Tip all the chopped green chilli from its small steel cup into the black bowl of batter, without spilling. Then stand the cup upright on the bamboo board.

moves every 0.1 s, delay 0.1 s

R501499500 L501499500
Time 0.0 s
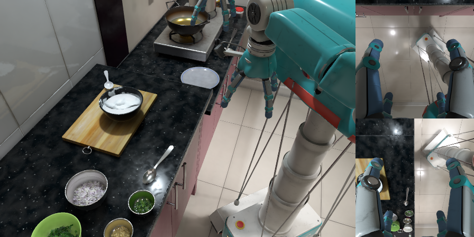C544 R527600470500600501542501409126t500427623i572500623m500572623r428500623e556533535 L544611389500600499457501590126t500573623i573500623m500427623r427500623e577563326

R501501500 L501500500
R501505500e505500496 L501505500e499508500
R500511501e509504494 L500511500e499516500
R501516500e509510494 L501517500e499522500
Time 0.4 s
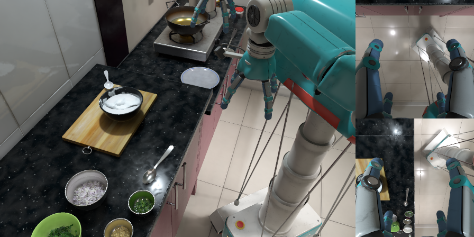C544 R527602470500600501542501409126t500427623i572500623m500572623r428500623e557533534 L544613389500600499457501590126t500573623i573500623m500427623r427500623e577564326

R501520500e507513494 L501521501e499524500
R500525500e506513493 L501525501e498526499
R500525500e505514493 L500525500e498526499
R501522500e504516495 L500522500e499524499
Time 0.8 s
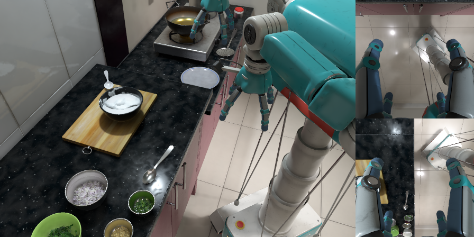C544 R527612470500600501542500409126t500427623i572500623m500572623r428500623e560538531 L544624389500600499457501590126t500573623i573500623m500427623r427500623e577575326

R501519500e504517497 L501519500e499522500
R501519501e503517497 L501519501e499522500
R501518501e503517497 L501518501e499521500
R501519500e503517497 L501518500e499522500
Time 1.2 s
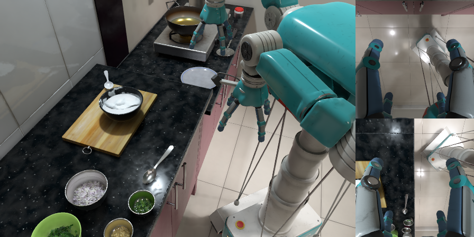C544 R527621470500600501542501409126t500427623i572500623m500572623r428500623e562545530 L544633389500600499457501590126t500573623i573500623m500427623r427500623e576585326

R500519500e502517496 L501519500e499522499
R500518500e502517497 L500518500e499521499
R501517500e503517497 L500518500e499521500
R501519500e503517497 L501518501e498521500
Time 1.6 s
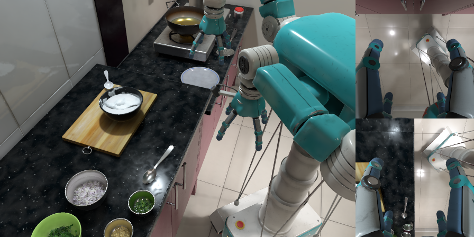C544 R527630470500600501542501409126t500427623i572500623m500572623r428500623e563552528 L544642389500600499457501590126t500573623i573500623m500427623r427500623e576594326

R501519500e503517497 L501519501e498522499
R501518501e503517497 L501518500e498521499
R500517501e504516496 L501517500e498521499
R501516500e504516496 L501516500e498520499
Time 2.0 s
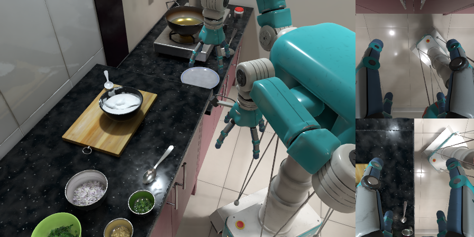C544 R527638470500600501542501409126t500427623i572500623m500572623r428500623e564560527 L544650389500600499457501590126t500573623i573500623m500427623r427500623e575604325

R501513500e504518499 L501513500e498518500
R501507501e503514501 L501506500e499512500
hold
L500499501
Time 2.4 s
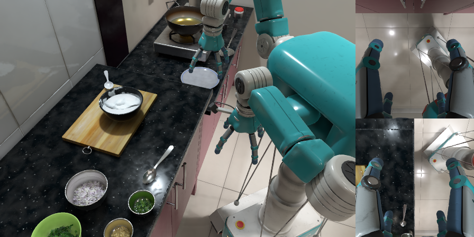C544 R527643470500600501542501409126t500427623i572500623m500572623r428500623e566567527 L544655389500600499457501590126t500573623i573500623m500427623r427500623e574611325

hold
hold
L501500500
hold
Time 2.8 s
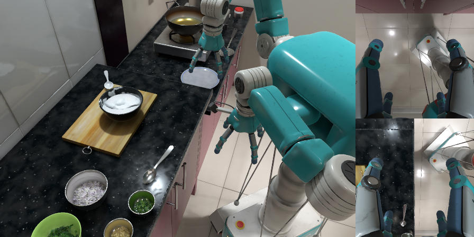C544 R527643470500600501542500409126t500427623i572500623m500572623r428500623e566567527 L544655389500600499457501590126t500573623i573500623m500427623r427500623e574611325

R499498500499500500500
R496496500497500501500
R492494501495500502500
R489491501494499502500
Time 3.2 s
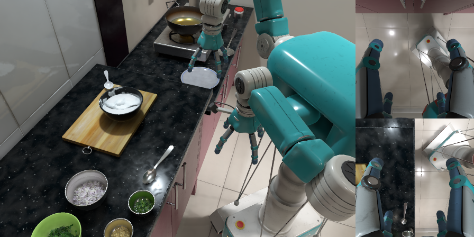C544 R525643470499600498542498409126t500427623i572500623m500572623r428500623e566567528 L544655389500600499457501590126t500573623i573500623m500427623r427500623e574611325

R485489502492499502500
R481488503489499503500
R478487504487499504500
R475486505486499504500
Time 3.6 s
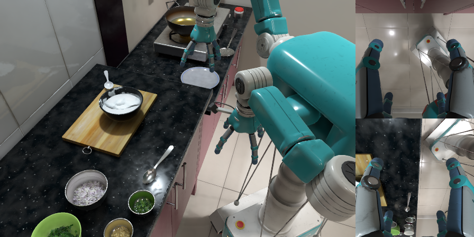C544 R518638471496599484544487411126t500427623i572500623m500572623r428500623e565572535 L544655389500600499457501590126t500573623i573500623m500427623r427500623e574611325

R472486506486499505500
R469487507485498505500
R467490508484497505500
R466493508484497504500e483534519
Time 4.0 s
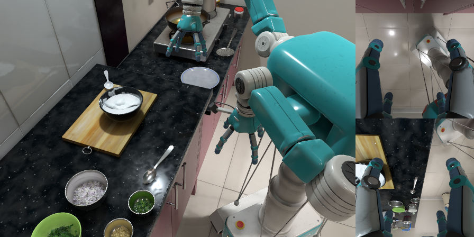C544 R505633473490592462547471417126t500427623i572500623m500572623r428500623e561583545 L544655389500600499457501590126t500573623i573500623m500427623r427500623e574611325

R464497506484496504500e478538516
R463503503485495504500e474539511
R462508498486494504500e470541505
R462513491487494504500
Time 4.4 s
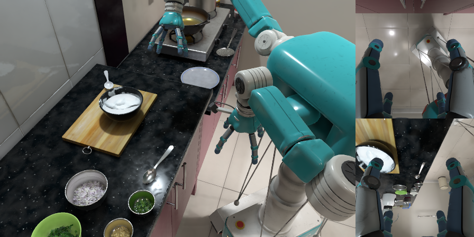C544 R489633474489580441555455429126t500427623i572500623m500572623r428500623e551599551 L544655389500600499457501590126t500573623i573500623m500427623r427500623e574611325

R463517483488492504500e464539492
R465522476490491504500e463536485
R468524466492489505500e460533476
R472526457494488505500e459529468
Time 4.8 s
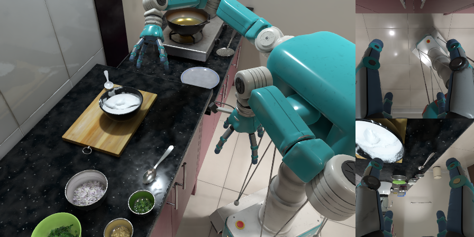C544 R473641465494568427566448445126t500427623i572500623m500572623r428500623e536616548 L544655389500600499457501590126t500573623i573500623m500427623r427500623e574611325

R477527448496487505500e461524461
R483526442499486507500e462517456
R489525438501485508500e466511451
R495523434503484509500e470507447
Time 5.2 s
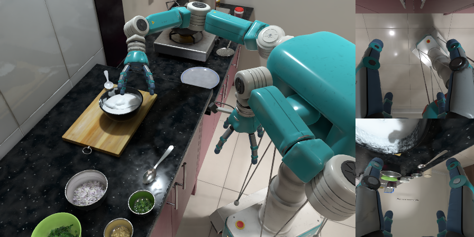C544 R464654441504565424580453463126t500427623i572500623m500572623r428500623e518627532 L544655389500600499457501590126t500573623i573500623m500427623r427500623e574611325

R500519433504483511500e474502443
R505518435506483512500e479498441
R508515437507483513500e486492442
R511512441508483515500e490489442
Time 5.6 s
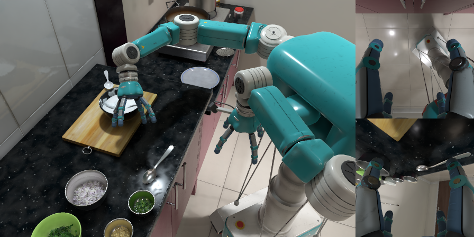C544 R465663413512572432593468483126t500427623i572500623m500572623r428500623e507628507 L544655389500600499457501590126t500573623i573500623m500427623r427500623e574611325

R512508445508484516500e495486445
R513506450509484516500e500486446
R512503455509485516500e504485450
R512499460508486517500e507483454
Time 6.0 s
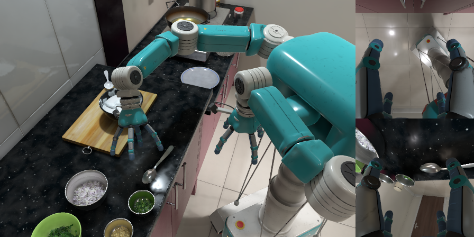C544 R469667390510583445599492506126t500427623i572500623m500572623r428500623e504623482 L544655389500600499457501590126t500573623i573500623m500427623r427500623e574611325

R511498466508487516500e510484460
R509496470508488515500e512486463
R508495474507489514500e513487469
R507494479506491513500e511489472
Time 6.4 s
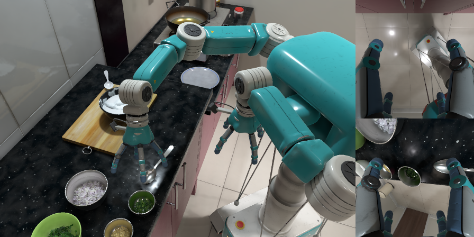C544 R473667376499590456596513525126t500427623i572500623m500572623r428500623e508616464 L544655389500600499457501590126t500573623i573500623m500427623r427500623e574611325

R506494483505493511500e510492478
R505494486504494509500e510492484
R504494490503495507500
R503496493502497505500
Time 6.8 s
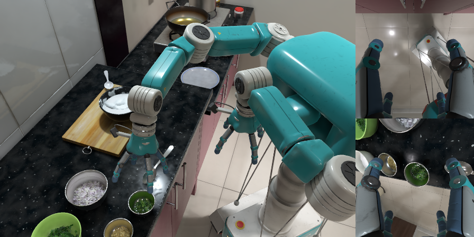C544 R474665369490592462590525537126t500427623i572500623m500572623r428500623e513612454 L544655389500600499457501590126t500573623i573500623m500427623r427500623e574611325

hold
R501498499
hold
hold
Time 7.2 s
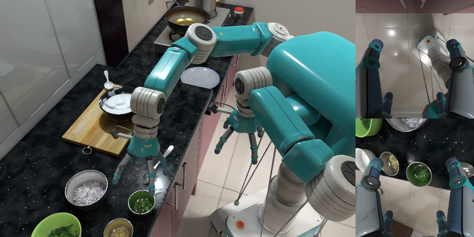C544 R475664367487592463588527539126t500427623i572500623m500572623r428500623e514611451 L544655389500600499457501590126t500573623i573500623m500427623r427500623e574611325

hold
hold
hold
R501498501
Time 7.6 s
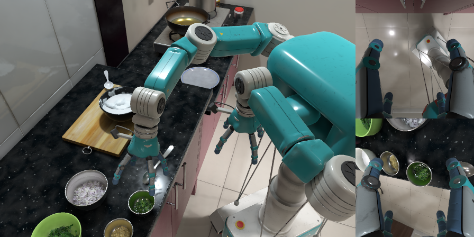C544 R475664367488592463588527539126t500427623i572500623m500572623r428500623e515611451 L544655389500600499457501590126t500573623i573500623m500427623r427500623e574611325

R502497501
hold
R501498501
hold
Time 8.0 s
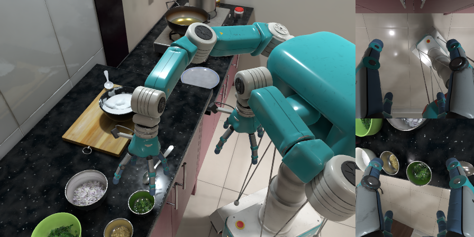C544 R475664367488592463588527539126t500427623i572500623m500572623r428500623e514611451 L544655389500600499457501590126t500573623i573500623m500427623r427500623e574611325

Rt500502500i498500500m500498500r502500500
R500505497500502500500t500511500i489500500m500489500r511500500
R499513492500506500500t500512500i488500500m500488500r512500500
R499522488500510500500t500511499i489500499m500489499r511500499
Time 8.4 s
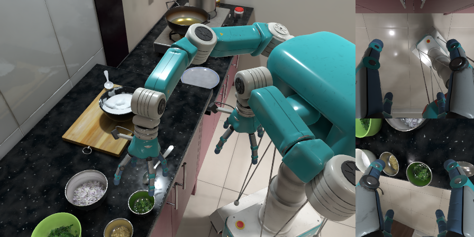C544 R475666366487592463589527537119t500434624i566500624m500566624r434500624e515611451 L544655389500600499457501590126t500573623i573500623m500427623r427500623e574611325

R499527487500512501500t500507499i491500499m500491499r509500499
R499530489500509501500t500506500i496500500m500496500r504500500
R499530494500504500500t500501501i497500500m500497500r503500500
R500527498t500507502i481500500m500481500r519500500
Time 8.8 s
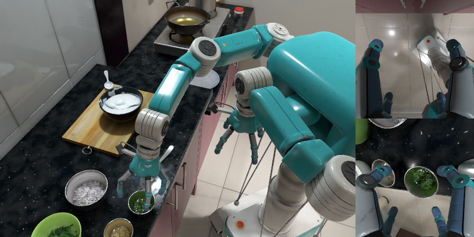C544 R474678361481592466593528524099t500444623i556500623m500556623r444500623e517618444 L544655389500600499457501590126t500573623i573500623m500427623r427500623e574611325

R501523500t500499500i499500500m500499500r502500500
R501516500t500500499i498500500m500498500r502500500
R500511500t500499499i508500500m500508500r492500500
R500505500
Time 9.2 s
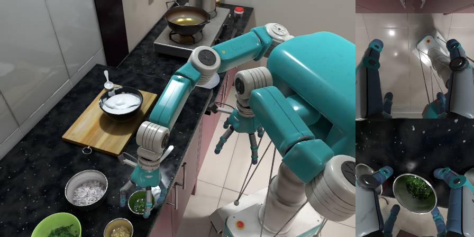C544 R474687361482592466593528524093t500444623i551500623m500551623r450500623e518625442 L544655389500600499457501590126t500573623i573500623m500427623r427500623e574611325

hold
hold
Rt500507500i496500500m500496500r504500500
hold
Rt500506500i496500500
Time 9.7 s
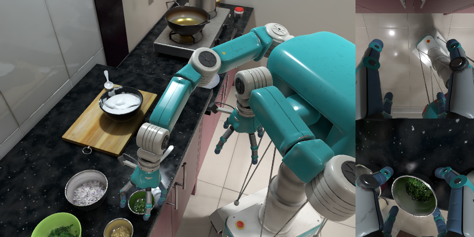C544 R474688361481592466593528524094t500446623i552500623m500554624r446500624e518626441 L544655389500600499457501590126t500573623i573500623m500427623r427500623e574611325

Ri495500500m500496500r504500500
Ri495500500m500496500r504500500
Ri495500500m500496500r504500500
Rt500501500i495500500m500496500r504500500
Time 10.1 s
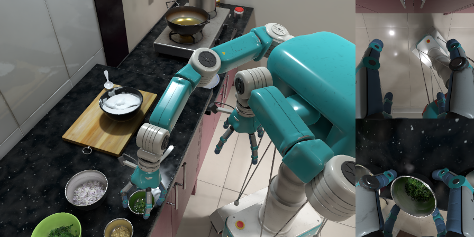C544 R474689361482592466593528524083t500452623i546500623m500549623r452500623e518626441 L544655389500600499457501590126t500573623i573500623m500427623r427500623e574611325

Rt500503500i495500500m500495500r505500500
Ri495500500m500495500
Rt500504500i495500500m500495500r505500500
Rt500505500i495500500m500495500r505500500
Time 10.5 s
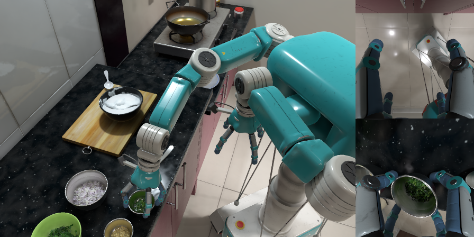C544 R474689361482592466593528524075t500455623i541500623m500544623r456500624e518626441 L544655389500600499457501590126t500573623i573500623m500427623r427500623e574611325

Rt500505500i499500500m500495500r500500499
Rt500505500m500495500
Rt500501500i498500500m500498500r502500500
Rt500505499i491500498m500492498r510500499
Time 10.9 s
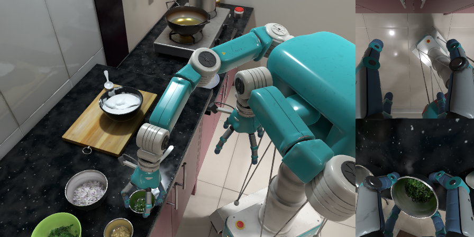C544 R474689361482592466593528524069t500458624i540500623m500540624r456500623e518626441 L544655389500600499457501590126t500573623i573500623m500427623r427500623e574611325

Rt500510498i484500497m500485497r516500498
R501495501t500513497i481500495m500481495r519500496
R501488501m500484496r515500497
R501479500t500513497i482500495m500482495r518500495
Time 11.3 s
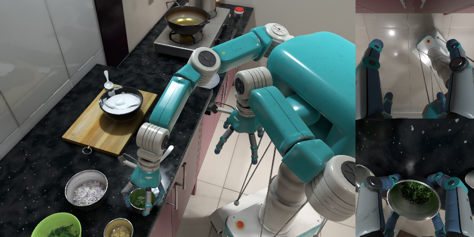C544 R474688361482592466593528524061t500462623i536500623m500537623r461500623e518625442 L544655389500600499457501590126t500573623i573500623m500427623r427500623e574611325

R501472500r518500496
R501470501
R501474501
R501481500
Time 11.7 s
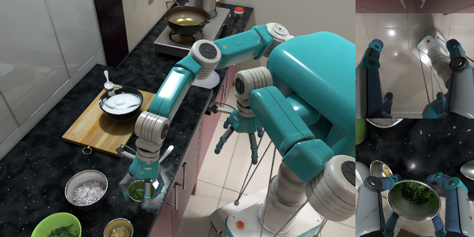C544 R474677361481592466593528524061t500462622i536500622m500537623r462500623e518620443 L544655389500600499457501590126t500573623i573500623m500427623r427500623e574611325

R501489500
hold
hold
hold
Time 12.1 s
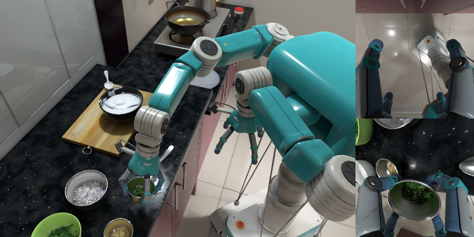C544 R474673361481592466593528524061t500462622i536500622m500537623r462500623e518617443 L544655389500600499457501590126t500573623i573500623m500427623r427500623e574611325

hold
R500498502500502500500
R498491508500509500500
R496482516499518500500
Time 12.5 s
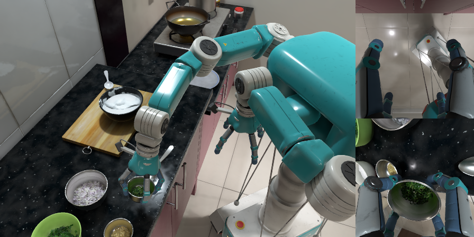C544 R473673362481592466594527521061t500462622i536500622m500537623r462500623e518617443 L544655389500600499457501590126t500573623i573500623m500427623r427500623e574611325

R494478528499527500500
R490479538500533500500
R488483545500538499500e500466524
R487487549499541499500e501470521
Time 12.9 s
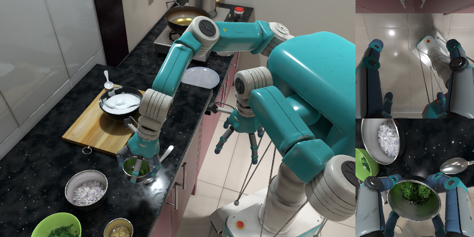C544 R469665375468592476594528480061t500462622i536500622m500537623r462500623e516606452 L544655389500600499457501590126t500573623i573500623m500427623r427500623e574611325

R486489552499542498500
R486492552500542496500
R487494550500541492500
R487495548499540488500
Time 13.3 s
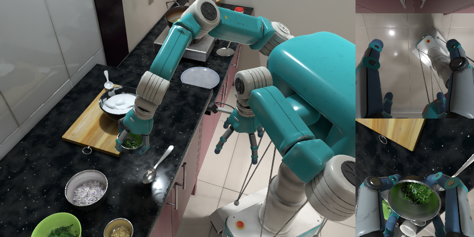C544 R463662398463593498566524428061t500462622i536500622m500537623r462500623e516595461 L544655389500600499457501590126t500573623i573500623m500427623r427500623e574611325

R488496546496538486500
R488498546494537485500
R488498544491536484500
R489498542488535484500
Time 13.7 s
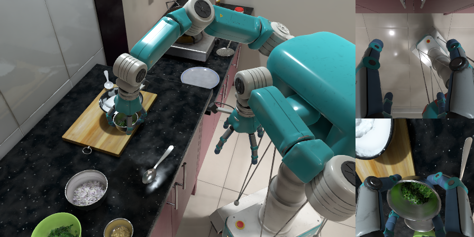C544 R458661418485599506519509402061t500462622i536500622m500537623r462500623e513597468 L544655389500600499457501590126t500573623i573500623m500427623r427500623e574611325

R489499541486533486500
R488500540484532488500
R488499538482532489500
R488499536481531491500
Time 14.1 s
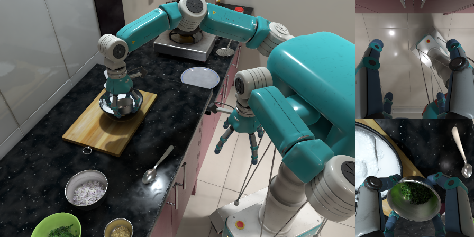C544 R453661435504599485469487406061t500462622i536500622m500537623r462500623e509601484 L544655389500600499457501590126t500573623i573500623m500427623r427500623e574611325

R489499534480528494500
R490499531481525497500
R492499525485521498500
R494499518488515499500
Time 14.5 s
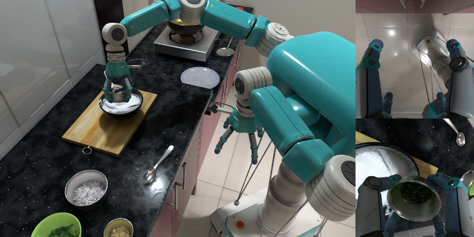C544 R448662448500590457433468433061t500462622i536500622m500537623r462500623e510604504 L544655389500600499457501590126t500573623i573500623m500427623r427500623e574611325

R497499509493508500500
hold
hold
hold
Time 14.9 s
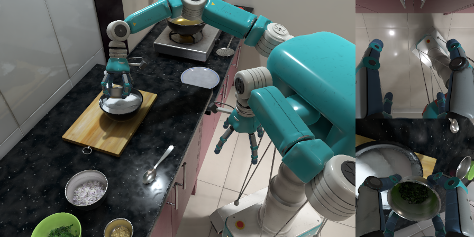C544 R446662451495586449426463444061t500462622i536500622m500537623r462500623e512605512 L544655389500600499457501590126t500573623i573500623m500427623r427500623e574611325

hold
hold
R501498501494500501500
R501497502486500501500
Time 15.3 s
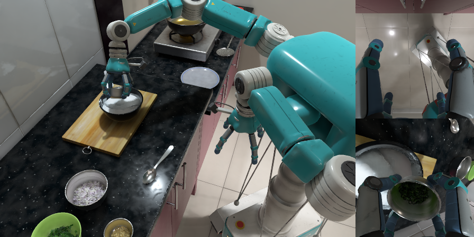C544 R446662451495586449427462444061t500462622i536500622m500537623r462500623e512605512 L544655389500600499457501590126t500573623i573500623m500427623r427500623e574611325

R502496504479500501500
R502495502475500501500
R501493500473500501500
R501492499472500502500
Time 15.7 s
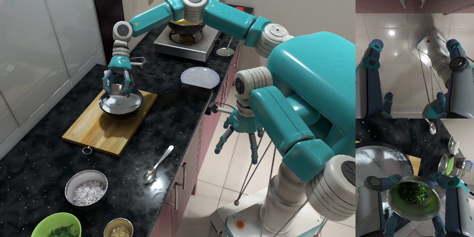C544 R447661451495565424427446459061t500462622i536500622m500537623r462500623e514611521 L544655389500600499457501590126t500573623i573500623m500427623r427500623e574611325

R501492499472500502500
R501493500472500501500
R500494502474500501500
R500495503476500501500e500524502
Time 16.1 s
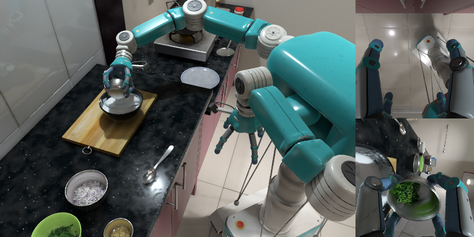C544 R447657450494529404428432484061t500462622i536500622m500537623r462500623e516623527 L544655389500600499457501590126t500573623i573500623m500427623r427500623e574611325

R501495503479500501500
R501496504482500501500
R501496506483500501500
R501495506484500501500
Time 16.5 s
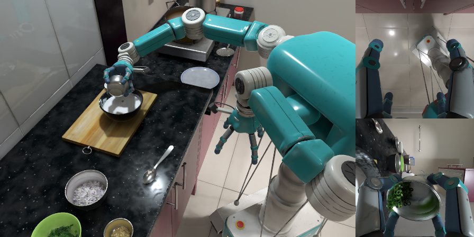C544 R447655451494499400429430505061t500462622i536500622m500537623r462500623e516633528 L544655389500600499457501590126t500573623i573500623m500427623r427500623e574611325

R501493506484500501500
R502492506484500501500
R502490506484500501500
R501487506485500501500
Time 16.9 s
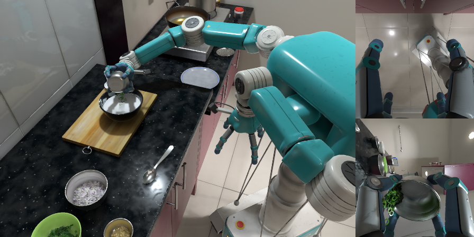C544 R447652454494475403430432522061t500462622i536500622m500537623r462500623e516641527 L544655389500600499457501590126t500573623i573500623m500427623r427500623e574611325

R501487505487500501500
R501489504490500501500
hold
R501497501498500500500
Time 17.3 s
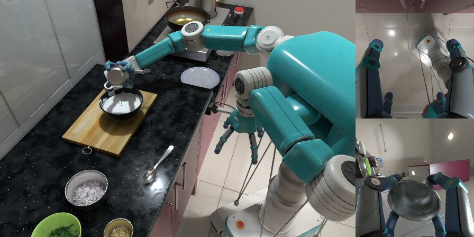C544 R447647456494459409430436533061t500462622i536500622m500537623r462500623e516645525 L544655389500600499457501590126t500573623i573500623m500427623r427500623e574611325

hold
hold
hold
R501499496506497505500
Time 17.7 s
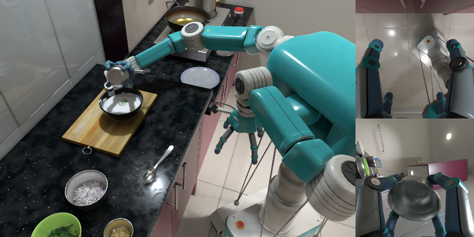C544 R447647456494458409430437534061t500462622i536500622m500537623r462500623e516646525 L544655389500600499457501590126t500573623i573500623m500427623r427500623e574611325

R502500492513494511500
R503500488518491515500
R505502486522489518500
R506502486524489521500
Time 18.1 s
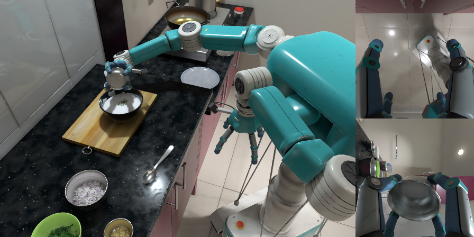C544 R448648452509478403440421512061t500462622i536500622m500537623r462500623e513642520 L544655389500600499457501590126t500573623i573500623m500427623r427500623e574611325

R506502486525488521500
R507502487525488521500
R507503487525488521500
R507503487525488522500
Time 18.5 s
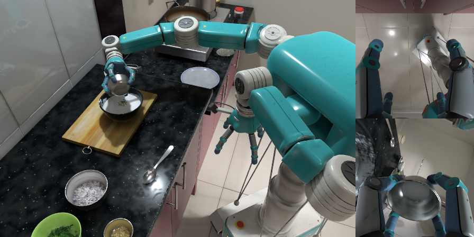C544 R451651446527520406470409472061t500462622i536500622m500537623r462500623e508633510 L544655389500600499457501590126t500573623i573500623m500427623r427500623e574611325

R506503487525488522500
R505503487526488521500
R503503488526488521500
R500502488525488521500
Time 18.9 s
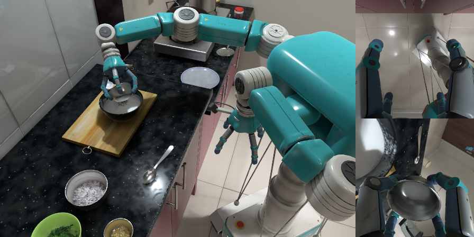C544 R453654441530562427506423437061t500462622i536500622m500537623r462500623e506621503 L544655389500600499457501590126t500573623i573500623m500427623r427500623e574611325

R498502487525488521500
R496502486525487522500
R495502487525487522500e504475473
R493502487525488521500
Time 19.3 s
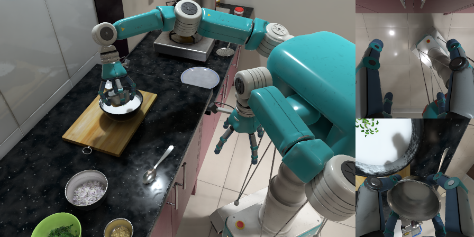C544 R451657437515591461540458419061t500462622i536500622m500537623r462500623e506610493 L544655389500600499457501590126t500573623i573500623m500427623r427500623e574611325

R491503487524489521500
R488506482521490518500
R486511478516492514500
R488525476509496508500
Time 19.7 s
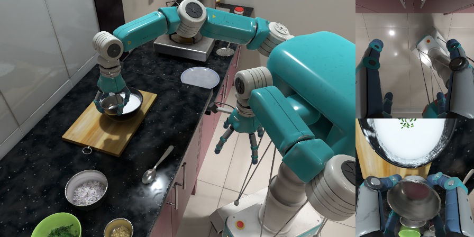C544 R445659431492599494560500420061t500462622i536500622m500537623r462500623e508604479 L544655389500600499457501590126t500573623i573500623m500427623r427500623e574611325

R492539479
R496546488
R499544496
R501535500
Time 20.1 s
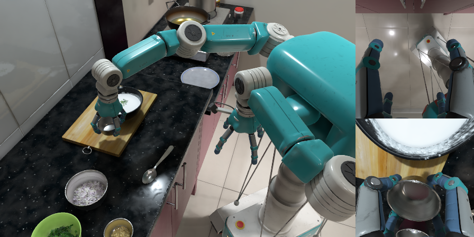C544 R442676423487599499561507421061t500462622i536500622m500537623r462500623e508615465 L544655389500600499457501590126t500573623i573500623m500427623r427500623e574611325

R501523501
R501514501
R501507500
R501502500
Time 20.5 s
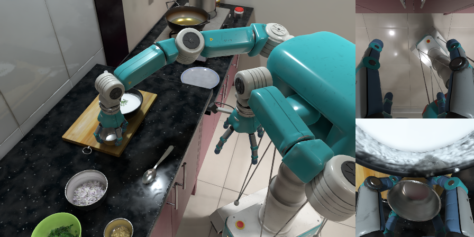C544 R441686424487599499561507421061t500462622i536500622m500537623r462500623e507621465 L544655389500600499457501590126t500573623i573500623m500427623r427500623e574611325

hold
hold
Rt500509498i486500497m500486497r513500497
Rt500503499i495500499m500495499r505500499
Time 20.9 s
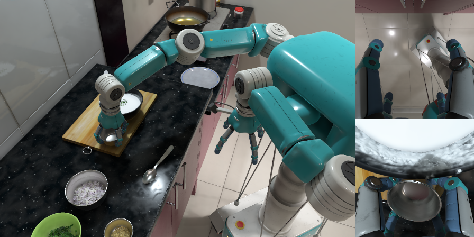C544 R442687423487599499561507421061t500463622i536500622m500537623r462500623e507622465 L544655389500600499457501590126t500573623i573500623m500427623r427500623e574611325

Rt500499500i501500500m500501500r499500500
Rt500498500i502500500m500502500r498500500
Rt500497500i503500500m500503500r497500500
Rt500496500i504500500m500504500r496500500
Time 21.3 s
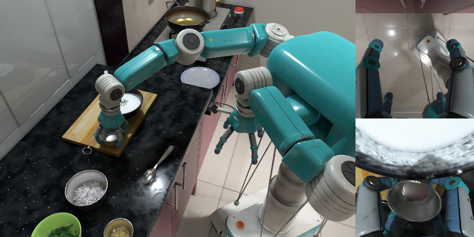C544 R441687423487599499561507421065t500461622i538500623m500539623r460500623e507622465 L544655389500600499457501590126t500573623i573500623m500427623r427500623e574611325

Rt500488500i513500500m500513500r488500500
Ri513500500m500513500
Ri511500500m500510500
Rt500496500i508500500m500505500r496500500
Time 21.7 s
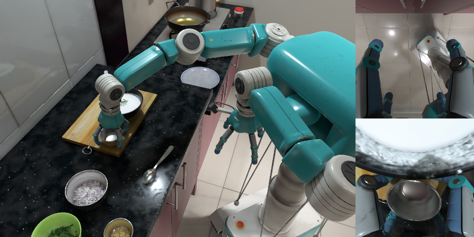C544 R441687423487599499561507421086t500450623i548500623m500550623r450500623e507622465 L544655389500600499457501590126t500573623i573500623m500427623r427500623e574611325

Ri506500500
Ri506500500
hold
hold
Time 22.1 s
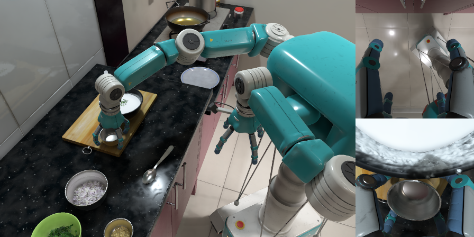C544 R442686423487599499561507421091t500447623i553500623m500552623r448500623e507622465 L544655389500600499457501590126t500573623i573500623m500427623r427500623e574611325

R501498501
R501488501
R500474501
R501460500i498500500
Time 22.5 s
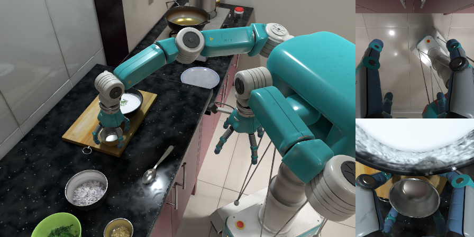C544 R441684424487599499561507421092t500447623i556500623m500552623r448500623e507621465 L544655389500600499457501590126t500573623i573500623m500427623r427500623e574611325

R505452501i497500500
R513452505
R520456510
R523466511
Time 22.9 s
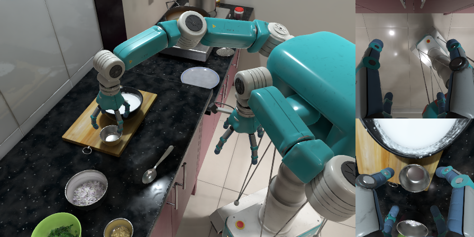C544 R445665425487599499561507421092t500447623i554500623m500552623r448500623e508609469 L544655389500600499457501590126t500573623i573500623m500427623r427500623e574611325

R521476510
R513488506
hold
R501499500
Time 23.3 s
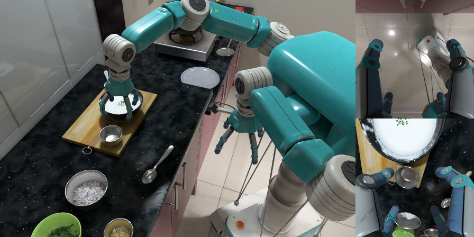C544 R452657428487599499561507421092t500447623i553500623m500552623r448500623e510598480 L544655389500600499457501590126t500573623i573500623m500427623r427500623e574611325

hold
hold
hold
hold
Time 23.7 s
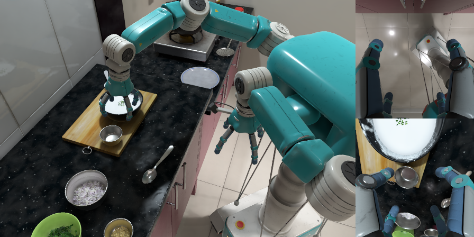C544 R452657428487599499561507421092t500447623i553500623m500552623r448500623e510598480 L544655389500600499457501590126t500573623i573500623m500427623r427500623e574611325

hold
hold
hold
hold
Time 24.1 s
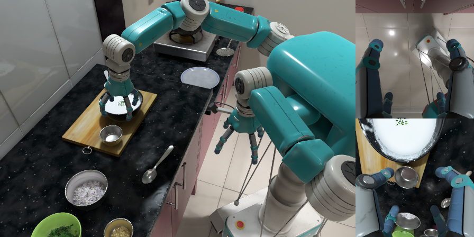C544 R452657428487599499561507421092t500447623i553500623m500552623r448500623e510598480 L544655389500600499457501590126t500573623i573500623m500427623r427500623e574611325

hold
hold
hold
hold
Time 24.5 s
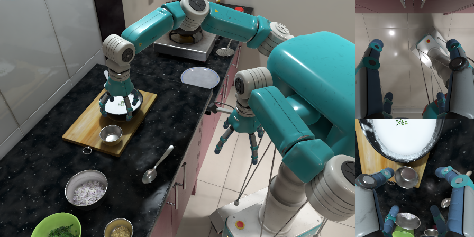C544 R452657428487599499561507421092t500447623i553500623m500552623r448500623e510599480 L544655389500600499457501590126t500573623i573500623m500427623r427500623e574611325

hold
hold
hold
hold
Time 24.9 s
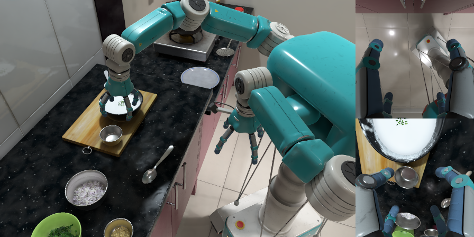C544 R452657428487599499561507421092t500447623i553500623m500552623r448500623e510599480 L544655389500600499457501590126t500573623i573500623m500427623r427500623e574611325

done
